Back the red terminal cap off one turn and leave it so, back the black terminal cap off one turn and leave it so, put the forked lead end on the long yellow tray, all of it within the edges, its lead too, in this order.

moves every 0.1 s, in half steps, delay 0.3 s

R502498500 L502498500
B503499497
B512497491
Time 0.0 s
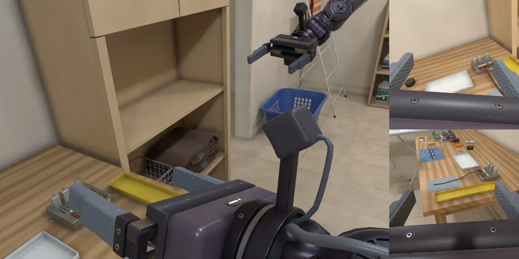C526 R542551436427521434432496574110e655490495 L482544311425507566564535569110e557469257

B523494482
R496504507 B533491474
B541488468
B546487465
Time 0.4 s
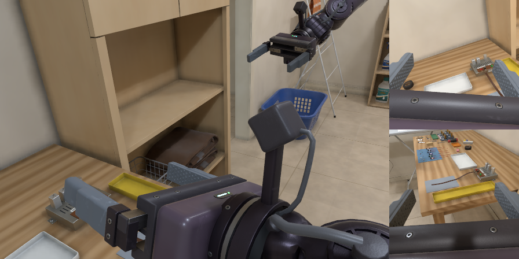C526 R542550438426521436434495575110e654490496 L479544315426507567565535568110e554469259

B548486463
B546487464
B541488467
B534490473
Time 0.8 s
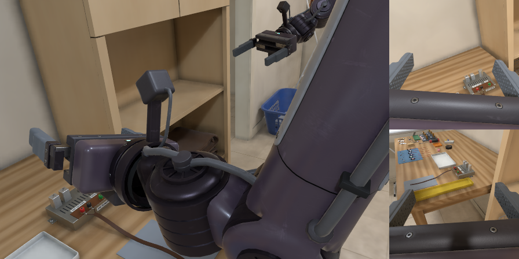C526 R532551460420521444442496581110e652490504 L457544344433507574571535561110e530469277

B525493480
B515496488
hold
hold
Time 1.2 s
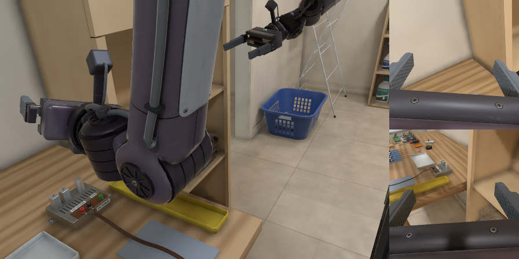C526 R527551480415521451450496586110e650490513 L441544371441508580577535553110e505469299

hold
hold
hold
hold
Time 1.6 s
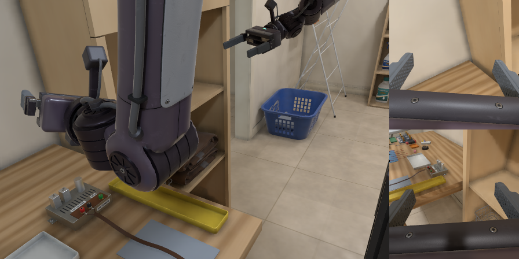C526 R528551482415521452451496587110e650490514 L440544374442507581578535553110e501469304

hold
hold
hold
hold
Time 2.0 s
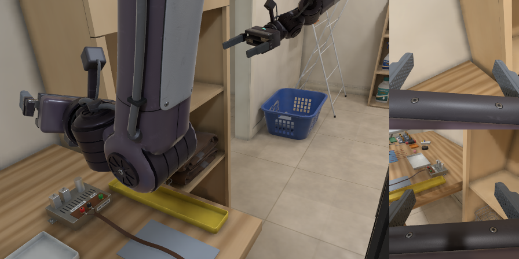C526 R527551482414521453451496587110e650490514 L439544374442507581578535553110e501469304

L500504500499496496495
L497510503499490487479
L496520507495482476500
L494534507493476468460
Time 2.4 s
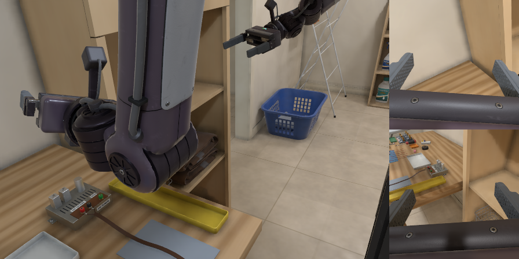C526 R527551482414521453451496587110e650490514 L440544374441508581577535553110e501469304

L494544509491468457463
L494552509490464451460
L494556507491462449469
L497558505489460448469
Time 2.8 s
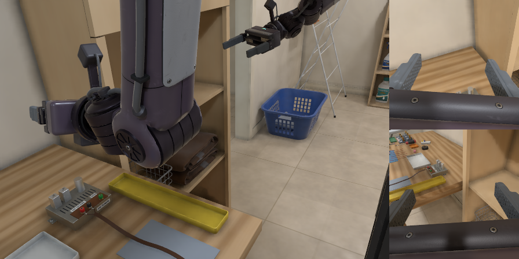C526 R527551482414521453451496587110e650490514 L438551375433524570574521564081e500465305

L499558506489462446500
L501558506489462446495
L503558507489462448500
L503558505488462450497
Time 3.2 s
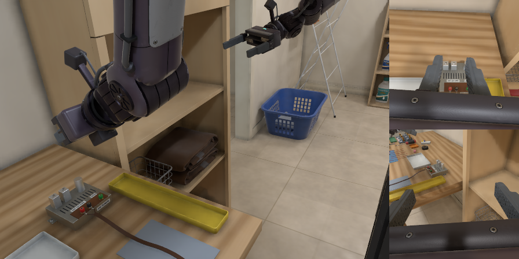C526 R527551482414521453451496587110e650490514 L436564377431556547556500583029e499462306

L505558503489464448500
L506558501489464448497
L509560504489462448500
L511562506489462446500
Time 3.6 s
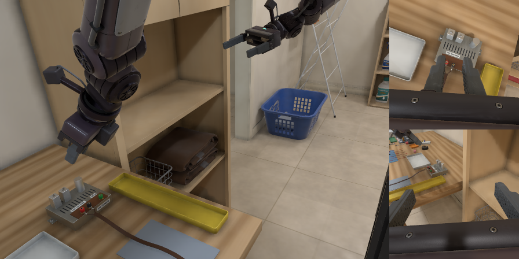C526 R527551482414521453451496587110e650490514 L436577379448582523527490596023e499471306

L512556509490466451500
L512548509491470457497
L511534505492480470500
L509518504496488481500
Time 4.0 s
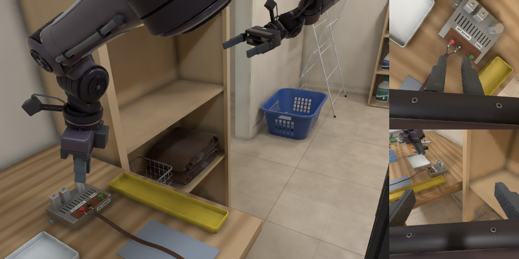C526 R527551482414521453451496587110e650490514 L437590380479598506495493600020e496496318

L508508500498494491500
L504502499498498498500
hold
hold
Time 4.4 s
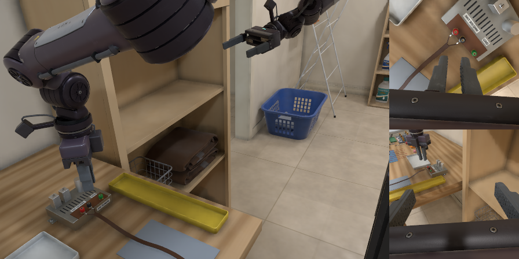C526 R527551482414521453451496587110e650490514 L438597382499600501480499598017e491505333

L496506499
L488514497
L477526495
L469534493
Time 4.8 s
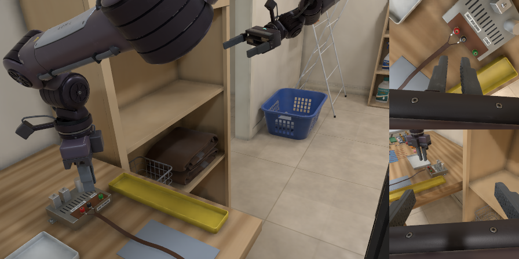C526 R527551482414521453451496587110e650490514 L438597382500600500480500598017e491505334

L471536494
L477532495
L488526497
L498522498
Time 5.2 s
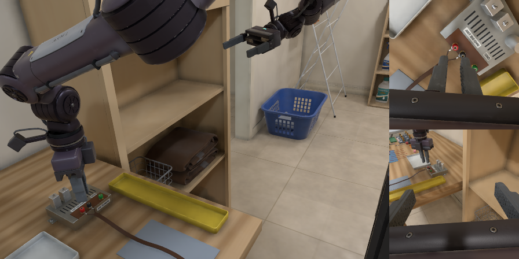C526 R527551482414521453451496587110e650490514 L432604381500600500480500598017e489507340

L502520498
L502518498
L502508498
hold
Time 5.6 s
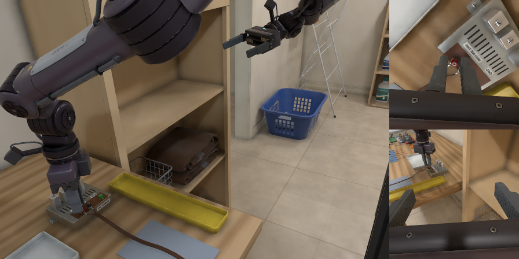C526 R527551482414521453451496587110e650490514 L430610380500600500480500598017e488508345

hold
hold
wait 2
L504498499
L504496499
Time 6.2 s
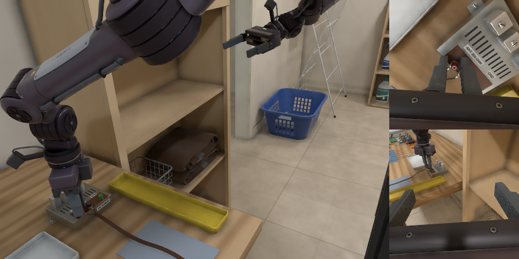C526 R527551482414521453451496587110e650490514 L430612380500600500480500598017e488509347

hold
L502498498
hold
L502498500500500500483
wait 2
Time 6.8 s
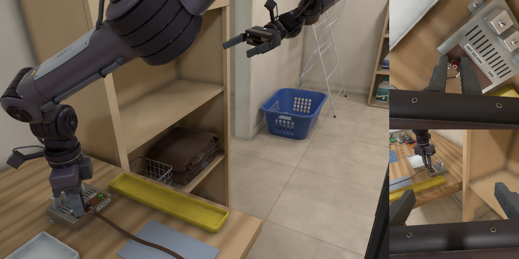C526 R527551482414521453451496587110e650490514 L430612380500600500480500598017e488509346

hold
hold
hold
L503498497500494500500
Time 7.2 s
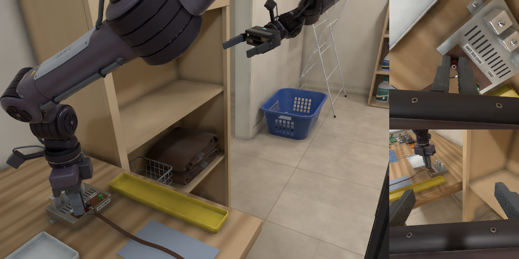C526 R527551482414521453451496587110e650490514 L430612381500600500480500598009e488509347

L503498497500456500500
L503498495500416500500
L503498495500400500500
L505498495500396500500
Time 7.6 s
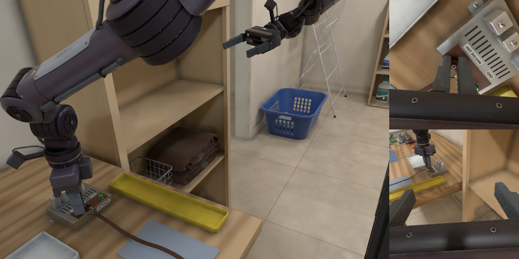C526 R527551482414521453451496587110e650490514 L430612380500600500474500596009e488509347

L505498495500396500500
L507498495500398500500
L507498497500398500500
L507498497500404500510
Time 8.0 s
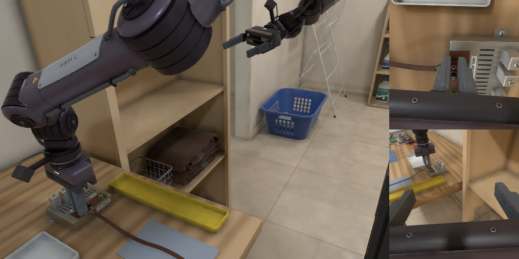C526 R527551482414521453451496587110e650490514 L430612380500600500414500551009e491512346

L505498497500440500508
L505498497500480500500
hold
hold
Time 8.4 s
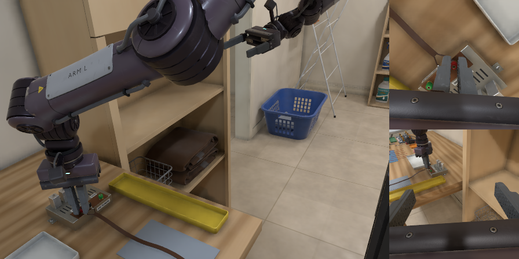C526 R527551482414521453451496587110e650490514 L431612380500600500402500481009e495516346

hold
L500498500500508500500
L500500502500544500500
L498498500500584500500
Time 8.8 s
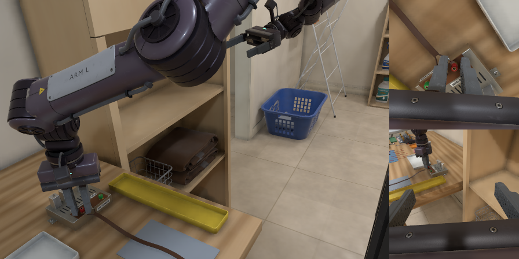C526 R527551482415521453451496587110e650490514 L431612379500600500403500477017e495517346

L498498500500602500500
L498498500500604500500
L500498500500604500500
L500496502500604500500
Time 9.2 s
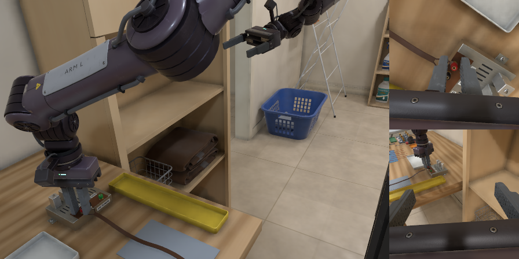C526 R527551482414521453451496587110e650490514 L430612379500600499402500521017e493515346

L499496504500604500500
L500498502500596500500
L502498502500558500500
L502498500500518500500
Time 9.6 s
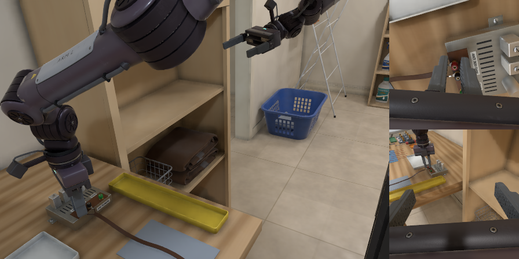C526 R527551482414521453451496587110e650490514 L430612380500600499447500585017e489510346

hold
L504498499502500500483
hold
hold
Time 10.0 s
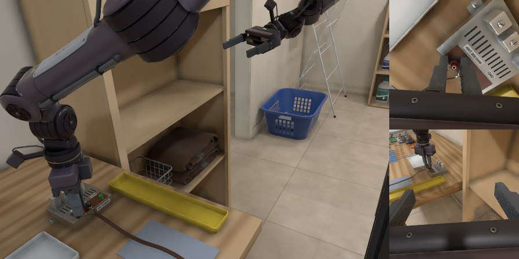C526 R527551482414521453451496587110e650490514 L430612380500600499481501598017e487508347

hold
hold
hold
L501498496500492500500
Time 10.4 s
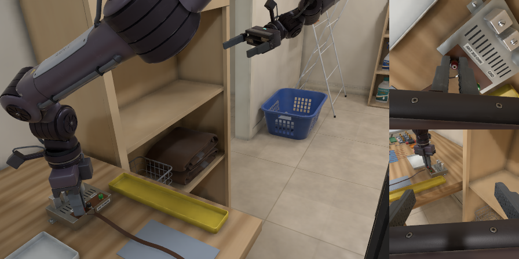C526 R527551482414521453451496587110e650490514 L430612381500600500481500598009e487508346

L503498497500456500500
L503498495498416500500e513518505
L503498495498398500500
L505498495500396500500
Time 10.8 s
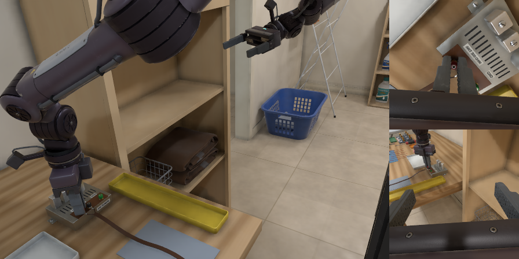C526 R527551482414521453451496587110e650490514 L430612380500600500474500597009e487508347

L505498495500396500500
L505498495500396500500
L507498495500396500500
L507498497500404500510
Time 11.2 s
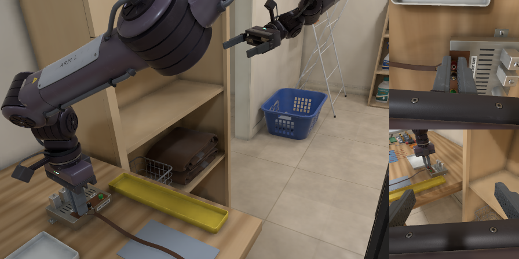C526 R527551482414521453451496587110e650490514 L430612380500600500414500551009e491512346

L505498497498442500508
L505498497500480500500
hold
hold
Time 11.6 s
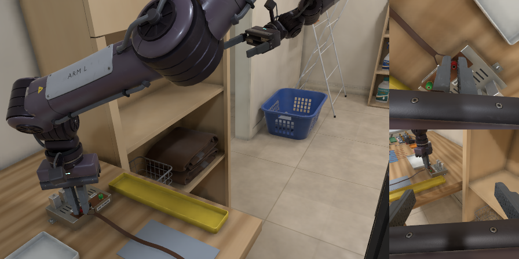C526 R527551482414521453451496587110e650490514 L431612380500600500402500481009e495516346

hold
L502498500500508500500
L500498500500546500500
L498498500500584500500
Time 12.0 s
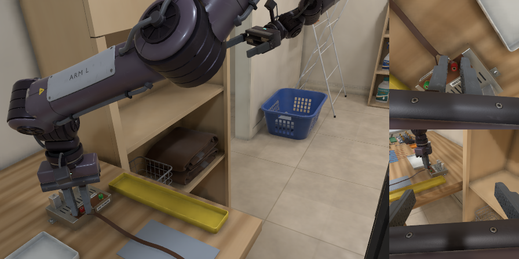C526 R527551482415521453451496587110e650490514 L431612379500600500403500477017e495517346

L498498500500600500500
L498498502500604500500
L498498502500604500500
L500498502500604500500
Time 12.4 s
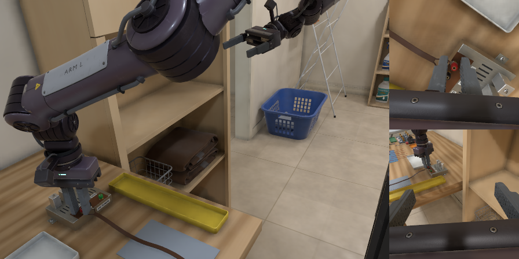C526 R527551482414521453451496587110e650490514 L431612379500600500402500520017e493515346

L502498502500604502500
L502498502500596502500
L502496502500558500500
L500496498500520500500
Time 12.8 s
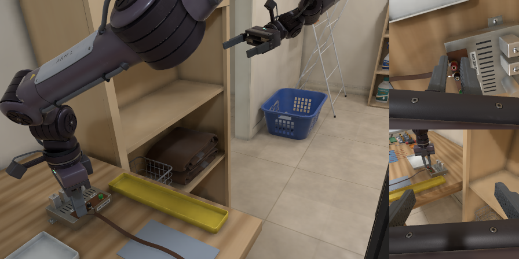C526 R527551482414521453451496587110e650490514 L430612380500600500447500585017e489510347

L502498498
L502498498500498500483
L502498498500498500500
hold
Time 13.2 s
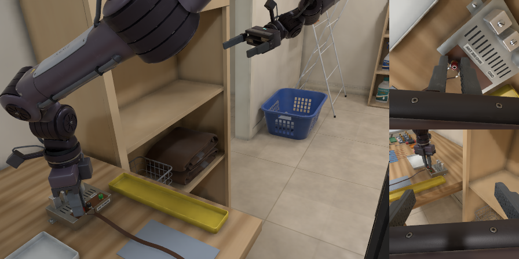C526 R527551482414521453451496587110e650490514 L430612380500600500481500598017e487508347

hold
L503498497500492500500
L503498497500456500500
L505498495500416500500
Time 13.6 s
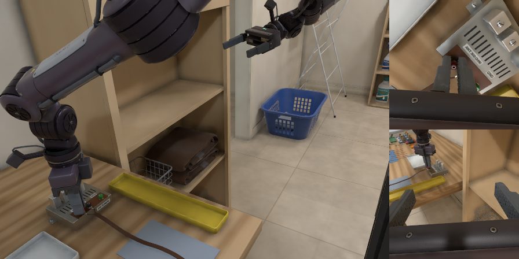C526 R527551482414521453451496587110e650490514 L430612381500600500481500598009e487508347

L505498495500398500500
L505498495500396500500e519522506
L507500495500396500500
L507500497500396500500
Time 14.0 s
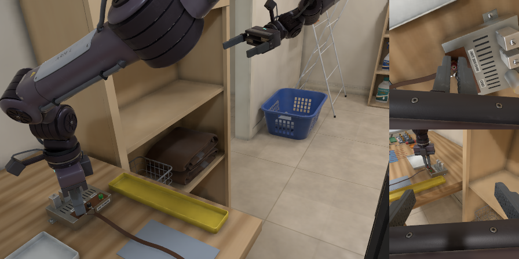C526 R527551482414521453451496587110e650490514 L430612380500600500441500581008e489510346

L507500497500398500500
L507500497500404500510
L506500499500442500508
L504500499500482500500
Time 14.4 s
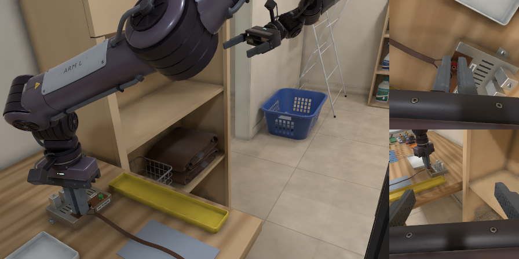C526 R527551482414521453451496587110e650490514 L430611380500600500401500513008e493514347

hold
L500498500500508500500
L500496502500544500500
L498496502500584500500
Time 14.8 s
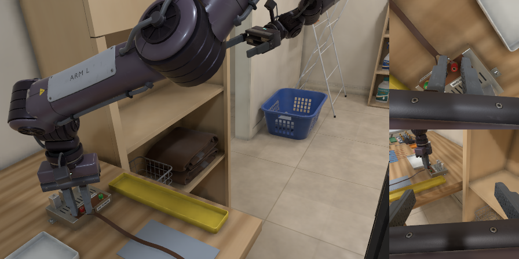C526 R527551482414521453451496587110e650490514 L431612379500600500403500477018e495517347

L498498500500602500500
L498498500502604500500
L500498500500604500500
L500498500500604500500
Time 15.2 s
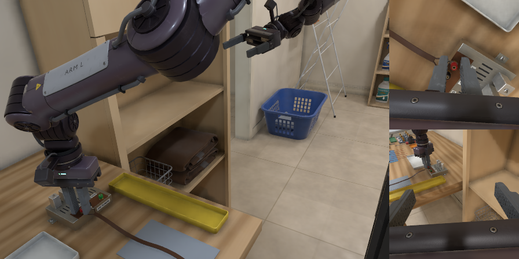C526 R527551482414521453451496587110e650490514 L430612380500600499402500521016e493515347

L500498502500602500500
L500496502500596502500
L502496502502560500500
hold
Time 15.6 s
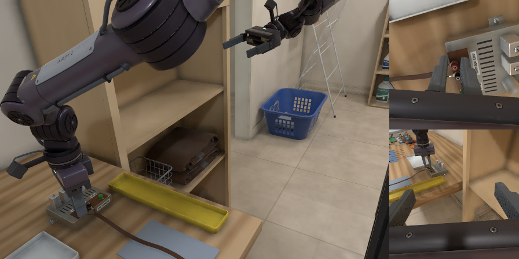C526 R527551482414521453451496587110e650490514 L430612380500600500447501585016e489510347

L502498498500502500500
L502498498500500502483
L502498500
L502498498500498500500
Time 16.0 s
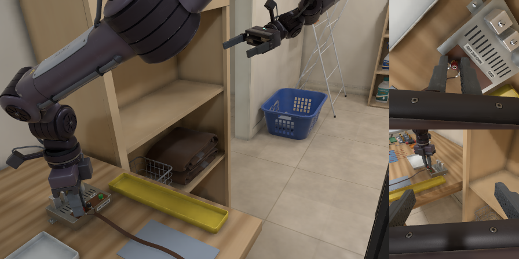C526 R527551482414521453451496587110e650490514 L430612380500600500481500598016e487508347

hold
hold
hold
L502498498500492500500
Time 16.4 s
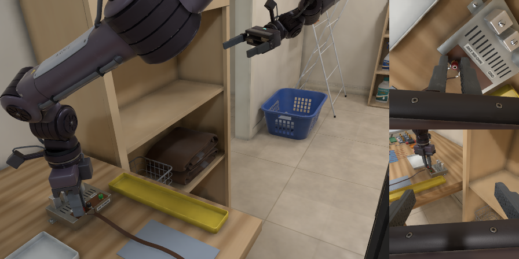C526 R527551482414521453451496587110e650490514 L430612380500600500481500598010e488508346

L503498497500456500500
L503498495500416500500
L505498495500400500500
L505498495500398500500
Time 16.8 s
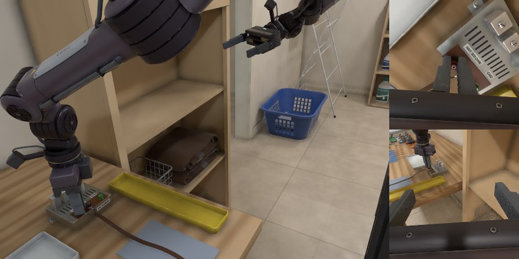C526 R527551482414521453451496587110e650490514 L430612380500600500473500596008e488508346

L505498495500396500500
L507498495500396500500
L507498497500396500500e521524509
L507500497500404500500
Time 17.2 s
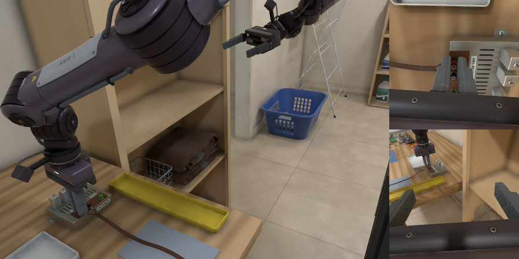C526 R527551482414521453451496587110e650490514 L430612380500600500414500551008e490512346

L505500497500442500500
L505500497500480500500
hold
hold
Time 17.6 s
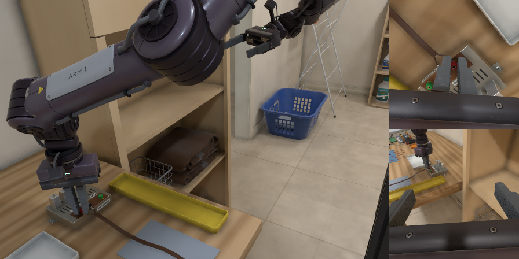C526 R527551482414521453451496587110e650490514 L431611380500600500402500481008e495516347

L503500497498502500510
L503500497498502500508
hold
hold
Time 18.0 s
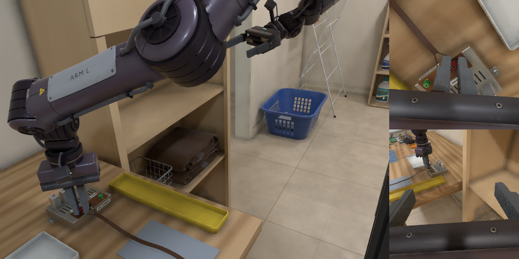C526 R527551482414521453451496587110e650490514 L431611380500600500403500476008e495517347

L502498502502508500500
L500496502500546500500
L498496500500586500500
L498498500500600500500
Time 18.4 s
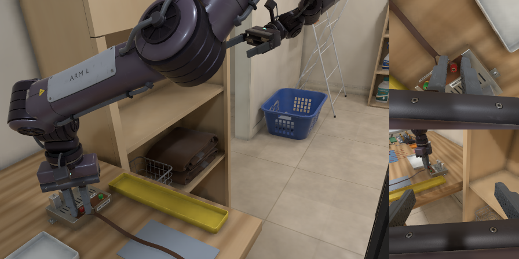C526 R527551482415521453451496587110e650490514 L431612379500600500403500477016e495517347

L502498502500596500500
L508498510500560500500
L516498520
L521498527
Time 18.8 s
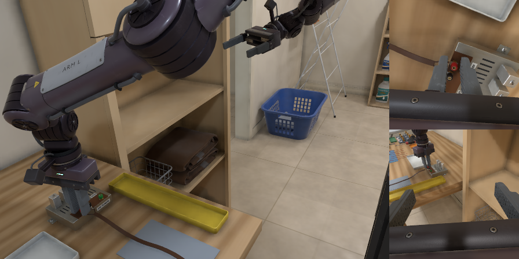C526 R527551482414521453451496587110e650490514 L430612380500600500408500539016e492514347

L519498525500508500500
L513498513500544500500
L506498501500584500500
L503498497502600500500
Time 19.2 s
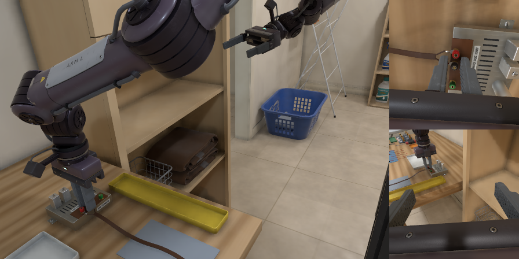C526 R527551482414521453451496587110e650490514 L433612384500600500416500555016e492513347

L503498497502596500500
L503498495500560500500
hold
hold
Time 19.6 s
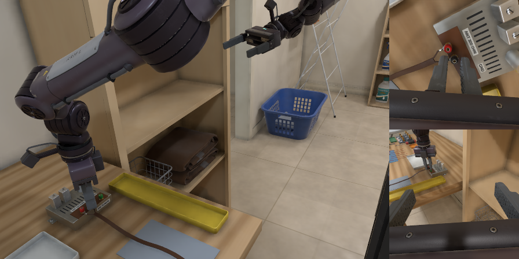C526 R527551482414521453451496587110e650490514 L434612385500600500464500593016e490511346

hold
L502498498500500500483
hold
hold
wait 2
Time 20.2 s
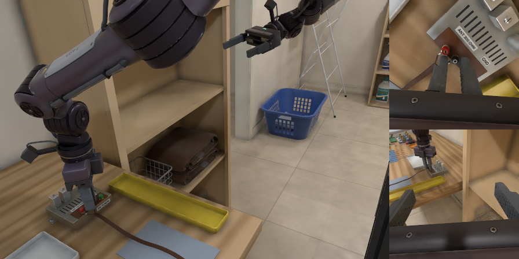C526 R527551482414521453451496587110e650490514 L434612385500600500481500598016e489510345

hold
L502498498500476500500
L502498500500432500500
L502498502500404500500
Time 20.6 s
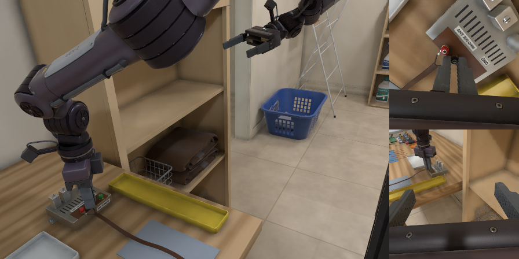C526 R527551482414521453451496587110e650490514 L434612385500600500481500598009e489510345

L500498502500398500500
L500498500500396500500
L500498500500396500500
L498498500500396500500e517522516
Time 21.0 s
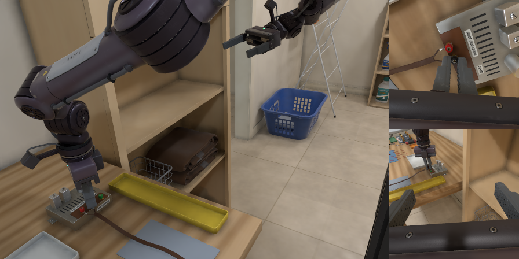C526 R527551482414521453451496587110e650490514 L434612385500600500441500581009e491512346

L498498498500396500500
L500500498500420500510
L503500497500464500508
hold
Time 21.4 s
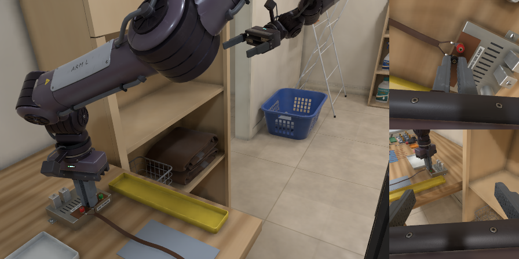C526 R527551482414521453451496587110e650490514 L433612386500600500401500513009e494516348

hold
L502498500
hold
L502498502500524500500
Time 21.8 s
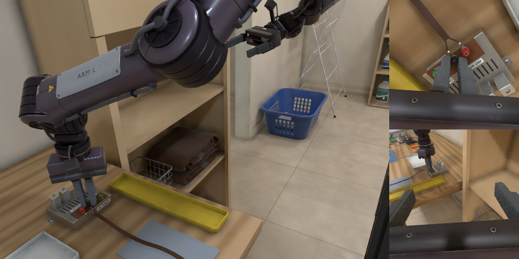C526 R527551482414521453451496587110e650490514 L433612386500600500403500477017e496518349

L504498501500566500500
L504496499500596500500
L505496497500604500500
L505498497500604500500
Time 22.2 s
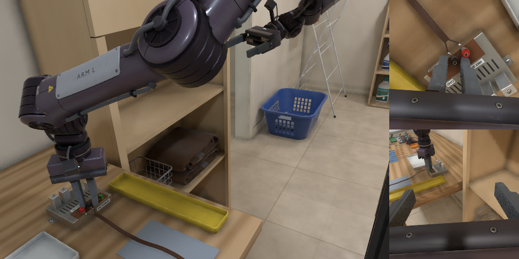C526 R527551482414521453451496587110e650490514 L433612386500600500401500484017e495518349

L505498497500602500500
L505498495500602500500
L505498497502604500500
L503498497502580500500
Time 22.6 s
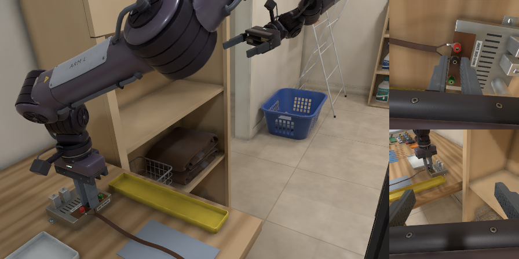C526 R527551482414521453451496587110e650490514 L434612386500600499418501557017e492513347

L502498498500536500500
L502498498500508500500
hold
L502498498500500500483
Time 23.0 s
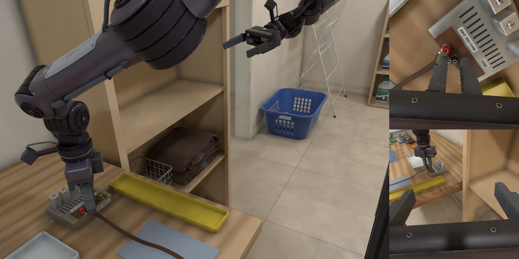C526 R527551482414521453451496587110e650490514 L434612385500600500477500597017e489510345

hold
hold
L502498498
hold
hold
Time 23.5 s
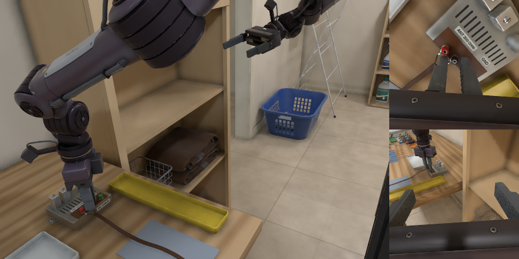C526 R527551482414521453451496587110e650490514 L434612385500600500481500598017e489509345

L502498498500476502500
L502498500500434502500
L502498502500404500500
L500498502500396500500
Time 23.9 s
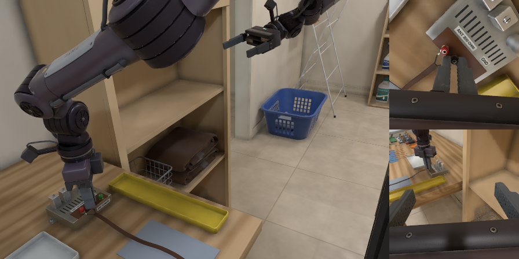C526 R527551482414521453451496587110e650490514 L434612385500600500481500598009e489509345

L500498500500398500500
L500498500500396500500
L500498500500396500500e517522516
L498498498502396500500
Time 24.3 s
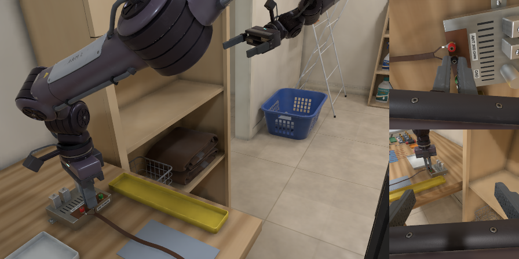C526 R527551482414521453451496587110e650490514 L434612386500600499426500567009e491513346

L500498498502420500510
L503498497500464500508
hold
hold
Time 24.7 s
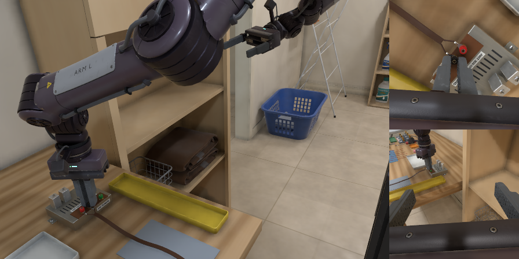C526 R527551482414521453451496587110e650490514 L433612386500600500400500493009e495517348

hold
hold
L502498502500524500500
L504498501500566500500
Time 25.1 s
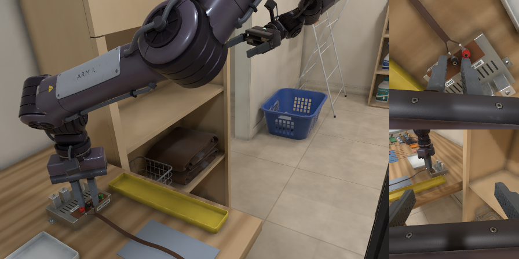C526 R527551482415521453451496587110e650490514 L433612385500600500403500477019e496518349

L504498499500594500500
L505498497500602500500
L505498497500604500500
L505498497500604500500
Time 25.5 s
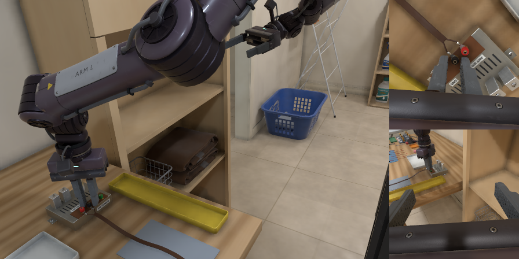C526 R527551482414521453451496587110e650490514 L433612386500600500400500501017e495517348

L505498497500604500500
L505498497502604500500
L503498495502580500500
L503498497500536500500
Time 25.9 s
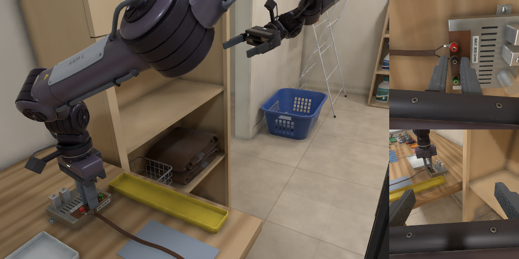C526 R527551482414521453451496587110e650490514 L434612385500600499431501572017e491512346

L502498498500508500500
hold
L502498498500500500483
hold
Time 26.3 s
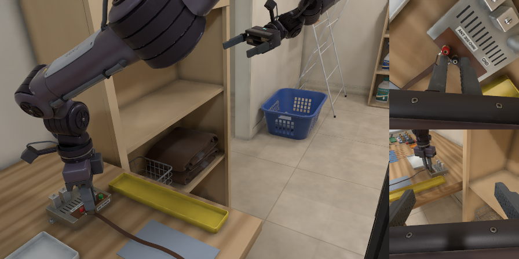C526 R527551482414521453451496587110e650490514 L434612385500600500480500598017e489509345

hold
hold
hold
hold
L502498498500476500500
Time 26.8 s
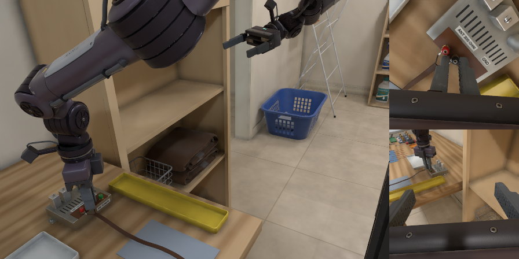C526 R527551482414521453451496587110e650490514 L434612385500600500481500598009e489509345

L502498500500432500500
L500498502500404500500
L500498500500398500500
L500498500500396500500
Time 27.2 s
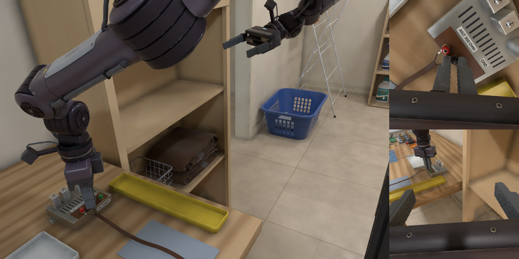C526 R527551482414521453451496587110e650490514 L434612385500600500466500594008e489510345

L500498500500396500500e517522516
R502498498 L498498498500396500500
L498498498500398500500
L500498498500420500510
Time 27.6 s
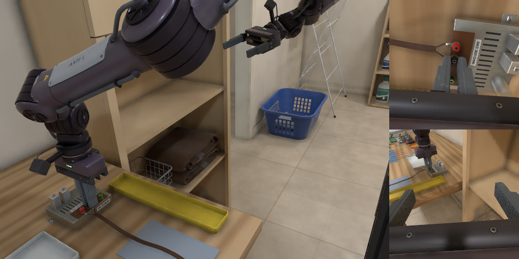C526 R527551482414521453451496587110e650490514 L434612386500600500409500542008e492513347

L503498497500462500508
hold
hold
L502498502500526500500
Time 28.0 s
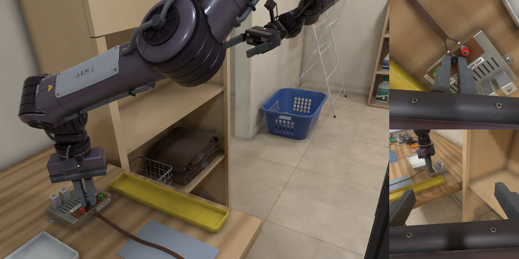C526 R527551482414521453451496587110e650490514 L433612386500600500403500478008e496518349

L503498503500568500500
L504498499500596500500
L505498497500604500500
L505498497500604500500
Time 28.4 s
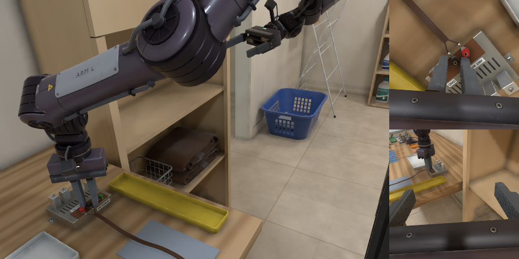C526 R527551482414521453451496587110e650490514 L433612386500600500400500492016e495517349

L505498497500602500500
L505498497500602500500
L505496497502604500500
L503496497502580500500
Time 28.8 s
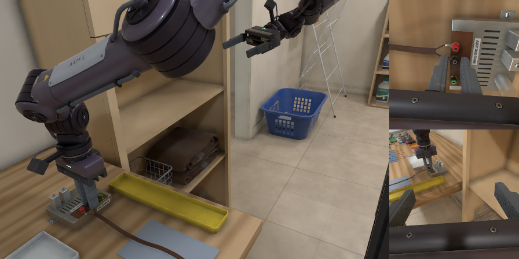C526 R527551482414521453451496587110e650490514 L434612385500600499424501565016e492513347

L502498498500536500500
L502500498500508500500
hold
L502498498500500500483
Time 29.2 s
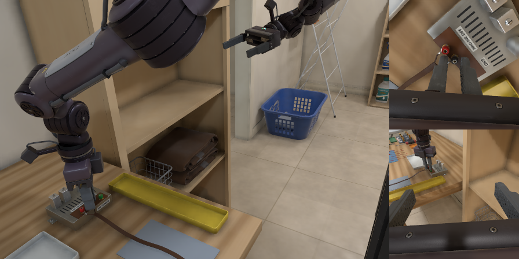C526 R527551482414521453451496587110e650490514 L434611385500600500479500598016e489509345

hold
hold
hold
hold
hold
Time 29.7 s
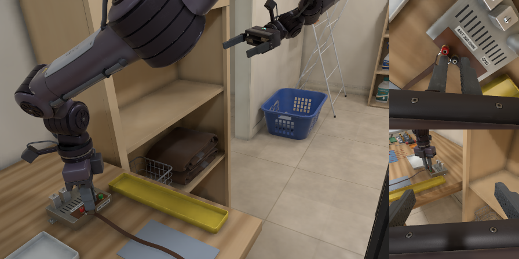C526 R527551482414521453451496587110e650490514 L434612385500600500481500598015e489509345

L502498498500476500500
L502498500500432500500
L500498500500404500500
L500498500500398500500
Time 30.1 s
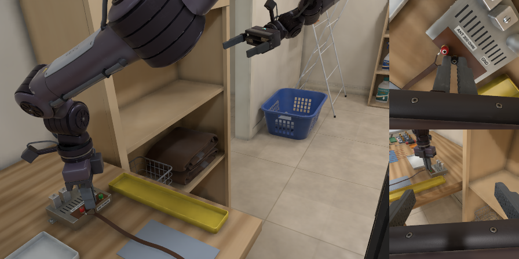C526 R527551482414521453451496587110e650490514 L434612385500600500478500598008e489509345

L500498500500396500500
L498498500500396500500e515522514
L498498498500398500500
L498498498500396500500
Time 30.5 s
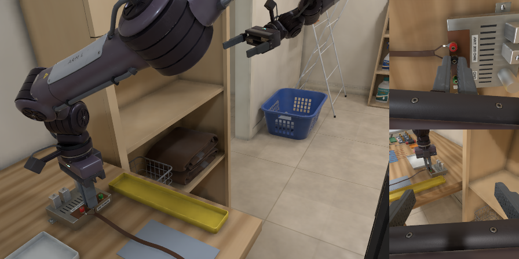C526 R527551482414521453451496587110e650490514 L434612386500600500420500559008e491512346

L500498498500420500500
L503498497500464500500
L503498497500492500500
hold
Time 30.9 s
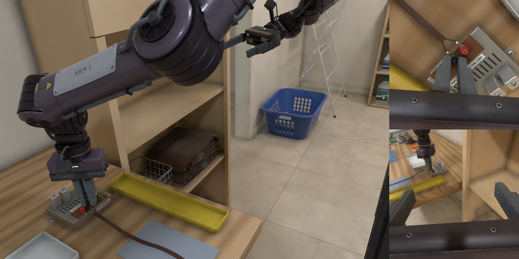C526 R527551482414521453451496587110e650490514 L433612386500600500401500486008e495517348

hold
L503498497498502500510
L503498497498502500508
hold
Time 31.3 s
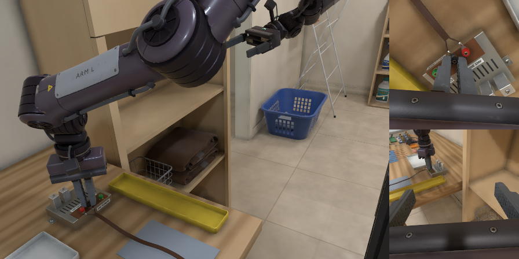C526 R527551482414521453451496587110e650490514 L433612386500600500403500477008e496518349

hold
hold
hold
L502492500
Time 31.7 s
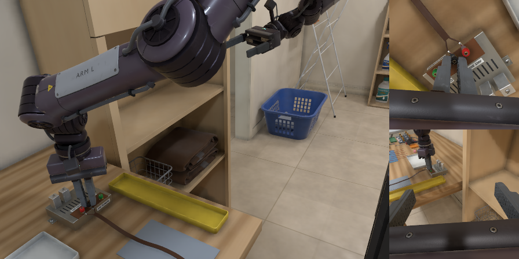C526 R527551482414521453451496587110e650490514 L433612386500600500403500477015e495518349

L502482500
L503478497497510505500
L504480491491530514500
L505486487485548521503
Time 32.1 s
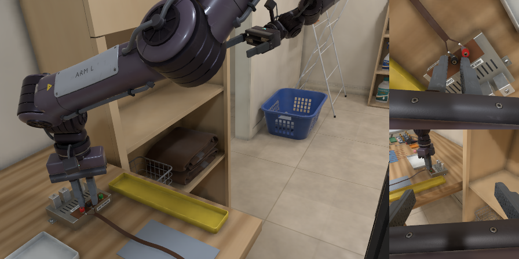C526 R527551482415521453451496587110e650490514 L433611385500600500403500477016e495518349

L505492485482560527500
L507496485479564528500
L507498487479566530500
L506498489479566530500
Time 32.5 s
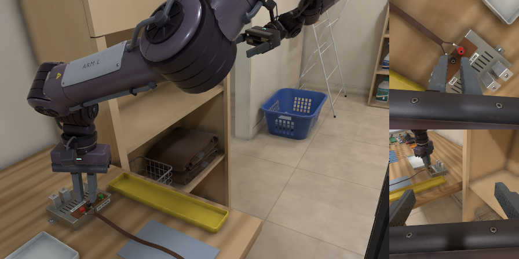C526 R527551482414521453451496587110e650490514 L433607384487599493401487505016e498517341

L506498489479566530500
L506496489481566529500
L506494489481566529500
L508494492481566531503
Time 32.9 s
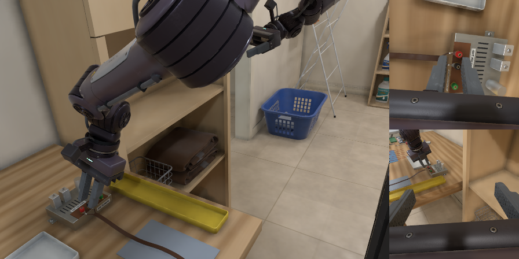C526 R527551482414521453451496587110e650490514 L435607381460591490422472555019e500510327

L508494493481566533500
L508494493481566533505
L508494493479566532500
L509494496479566532500
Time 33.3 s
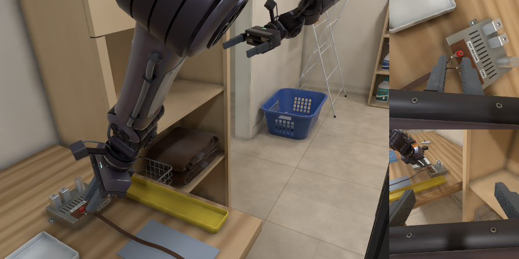C526 R527551482414521453451496587110e650490514 L436606379439579504466470589019e498500319

L511494496479566530500
L513498497481562529500
L511502498484554525500
L508510502488538518500
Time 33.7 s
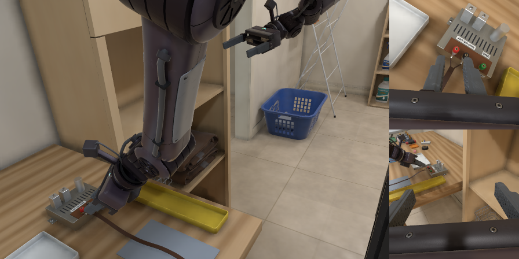C526 R527551482414521453451496587110e650490514 L438605378430566526521484597024e499497316

L500520502
L495526503
L495524505
L497516503
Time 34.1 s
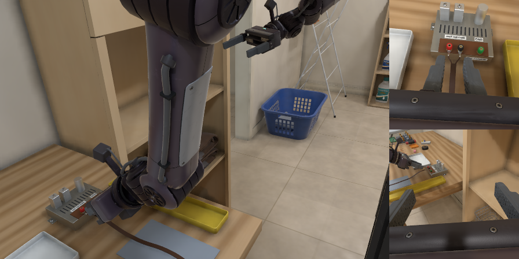C526 R527551482414521453451496587110e650490514 L440607378432559544554500584024e499498316

L500506500500500500500
hold
hold
hold
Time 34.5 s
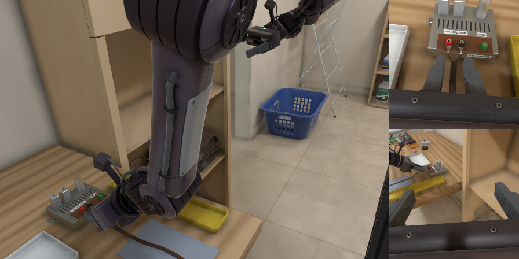C526 R527551482414521453451496587110e650490514 L438612378432559544554500584024e500503319

L502498498500500500475
hold
hold
hold
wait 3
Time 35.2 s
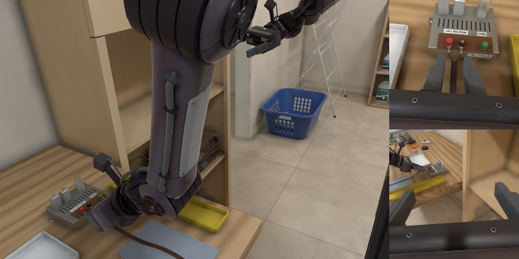C526 R527551482414521453451496587110e650490514 L439612378432559544554500584024e500503319

hold
L505500497
L511500494
L519498490
L521496488
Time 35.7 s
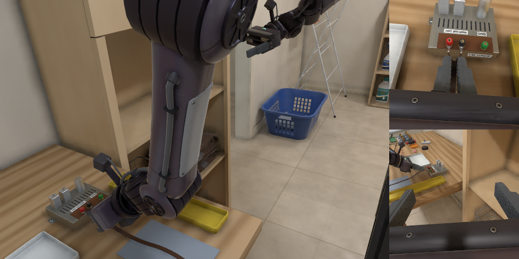C526 R527551482414521453451496587110e650490514 L439612378432559544554500584008e500503319

L517490487
L514478491500500498500
L510460494498500498500
L507438495497500495500
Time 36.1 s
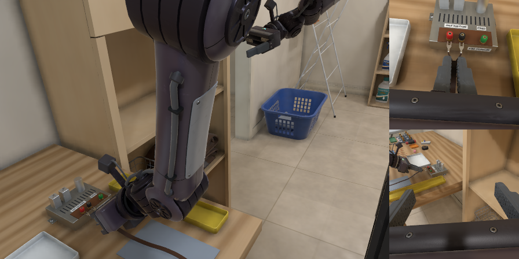C526 R527551482414521453451496587110e650490514 L442612376432559544554500584008e500502318

L507422497495500493500
L510414500495502493500
L514408503495502493500
L514404503495500493500
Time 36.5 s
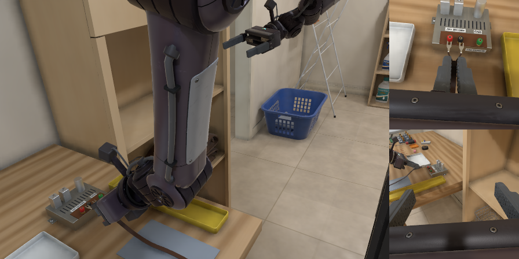C526 R527551482414521453451496587110e650490514 L444603375433561543554500584008e499493313

L517408508496500491500
L519414514496500491500
L523432526495500493500
L530452541498502498500
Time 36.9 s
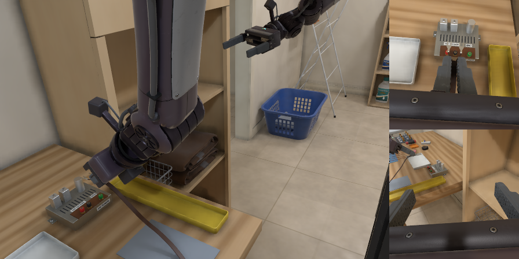C526 R527551482414521453451496587110e650490514 L446583375437566540554500584008e499473306

L535472555500504500500
L539484566500504500500
L540492568
L539492564500502500500
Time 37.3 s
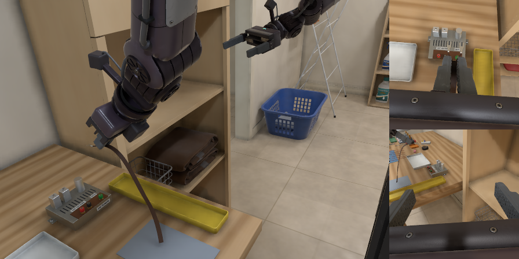C526 R527551482414521453451496587110e650490514 L451568381441571539555500584008e502461304

L532492552500504500500
L521496533
L515498518
hold
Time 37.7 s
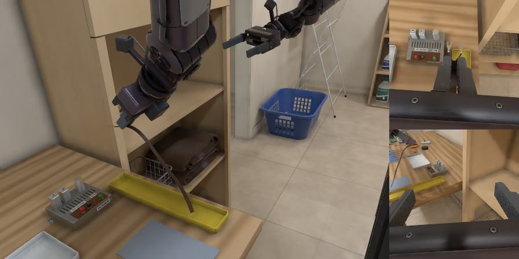C526 R527551482414521453451496587110e650490514 L460566395442571540556500583008e499468305

hold
hold
hold
hold
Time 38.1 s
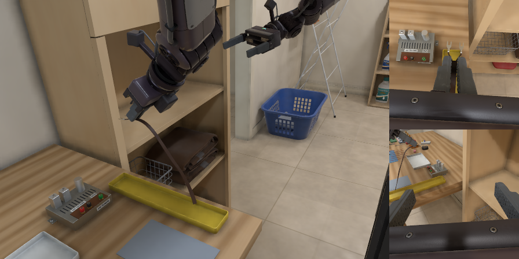C526 R527551482414521453451496587110e650490514 L463565401442571540557500582008e498472306

L500500498
hold
L502500498
hold
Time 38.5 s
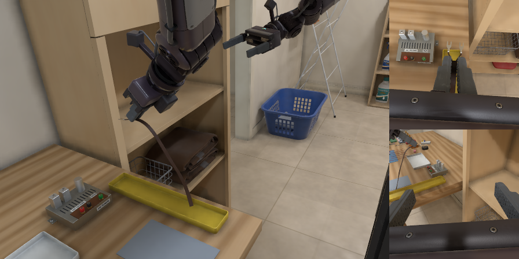C526 R527551482414521453451496587110e650490514 L463565400442571540557500582008e498472306

hold
hold
hold
hold
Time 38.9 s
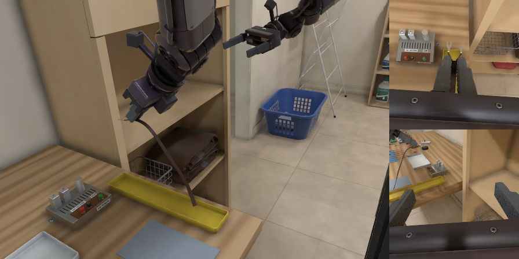C526 R527551482414521453451496587110e650490514 L462565400442571540557500582008e498472306

hold
hold
hold
hold
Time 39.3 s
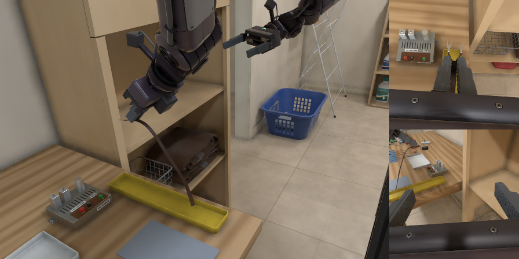C526 R527551482414521453451496587110e650490514 L462565400442571540557500582008e498472306

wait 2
L502508498
L502520498
L502536498
L502552498
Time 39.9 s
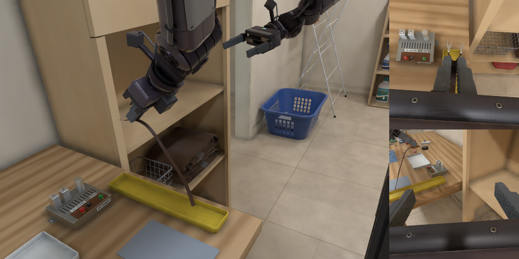C526 R527551482414521453451496587110e650490514 L462565400442571540557500582008e498472306

L498560502502500502500
L493562505
L486566509502500502500e492554529
L480568516503500505500
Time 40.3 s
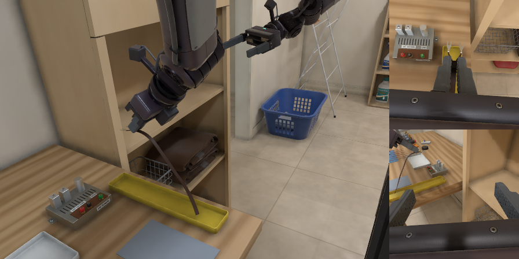C526 R527551482414521453451496587110e650490514 L463573400442571540557500582008e498478308

L476568517505500507500
L478570516505500505500
L481568514505500505500
L483566513503500507500
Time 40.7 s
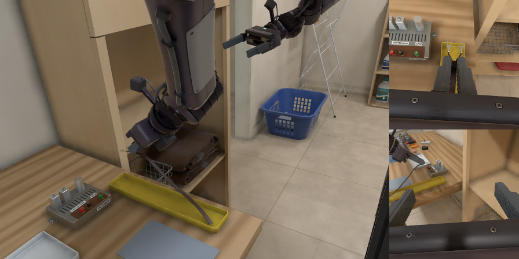C526 R527551482414521453451496587110e650490514 L459588403440569542558500582008e497491314

L488560510503500505500
L493552505
L498540502502500502500
L500528500
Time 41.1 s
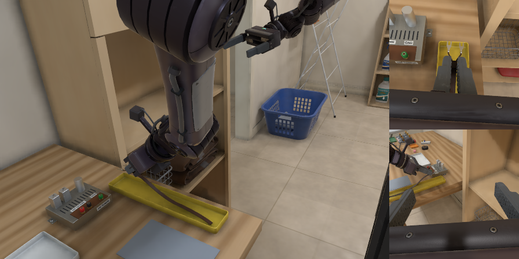C526 R527551482414521453451496587110e650490514 L454604406437564544558500582008e498504322

L500520498
L500516500
hold
L502502498
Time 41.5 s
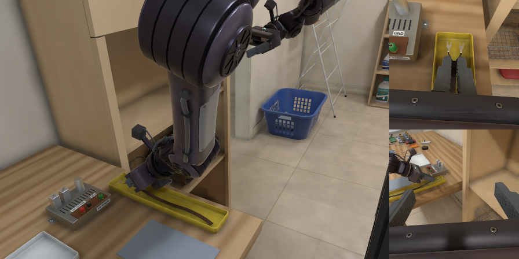C526 R527551482414521453451496587110e650490514 L453614407436563545558500582008e500511328

hold
hold
L500498500500500500510
L500498500500500500508
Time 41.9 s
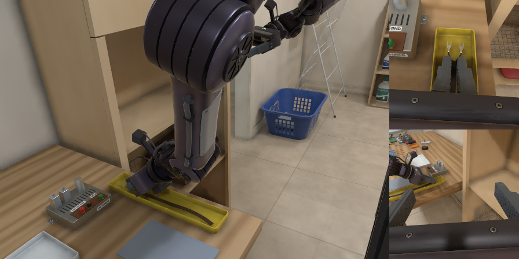C526 R527551482414521453451496587110e650490514 L452616407436563545558500582008e501513329

hold
L502498498
hold
hold
hold
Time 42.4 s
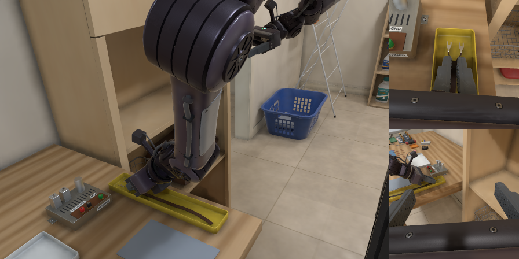C526 R527551482414521453451496587110e650490514 L452616408437563545558500582009e501513329

L500490498
L502478498500500500504
L502460498
L507444495500500500524
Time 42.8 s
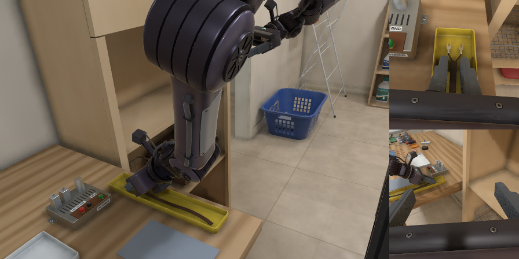C526 R527551482414521453451496587110e650490514 L453616407437563545558500582016e501513329

L517430487
L527424481500500500529
L529428482
L524436485500500500506
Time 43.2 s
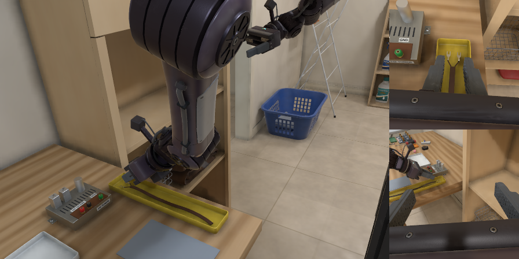C526 R527551482414521453451496587110e650490514 L454606407437563545558500582033e499507325

L517454489
L511474494
L505488497
hold
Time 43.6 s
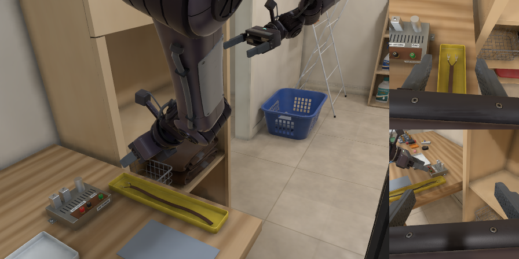C526 R527551482414521453451496587110e650490514 L459591403437563545558500582059e498496316

hold
hold
hold
hold
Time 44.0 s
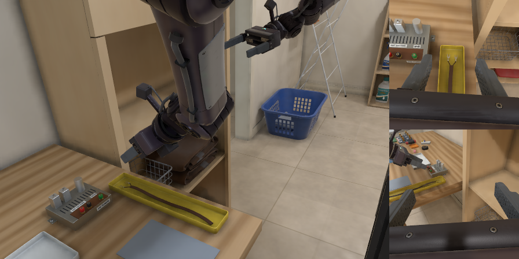C526 R527551482414521453451496587110e650490514 L460589403437563545558500582059e498493314

hold
hold
hold
hold
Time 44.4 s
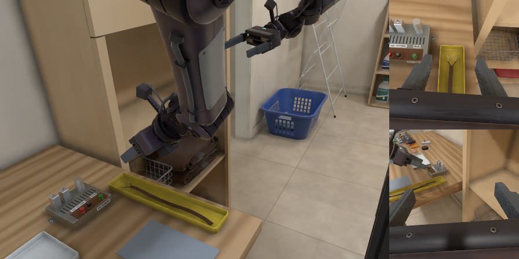C526 R527551482414521453451496587110e650490514 L460589403437563545558500582059e498494314

hold
hold
hold
hold
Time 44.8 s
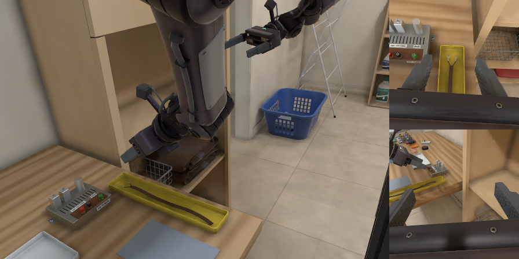C526 R527551482414521453451496587110e650490514 L460589403437563545558500582059e498494314

done
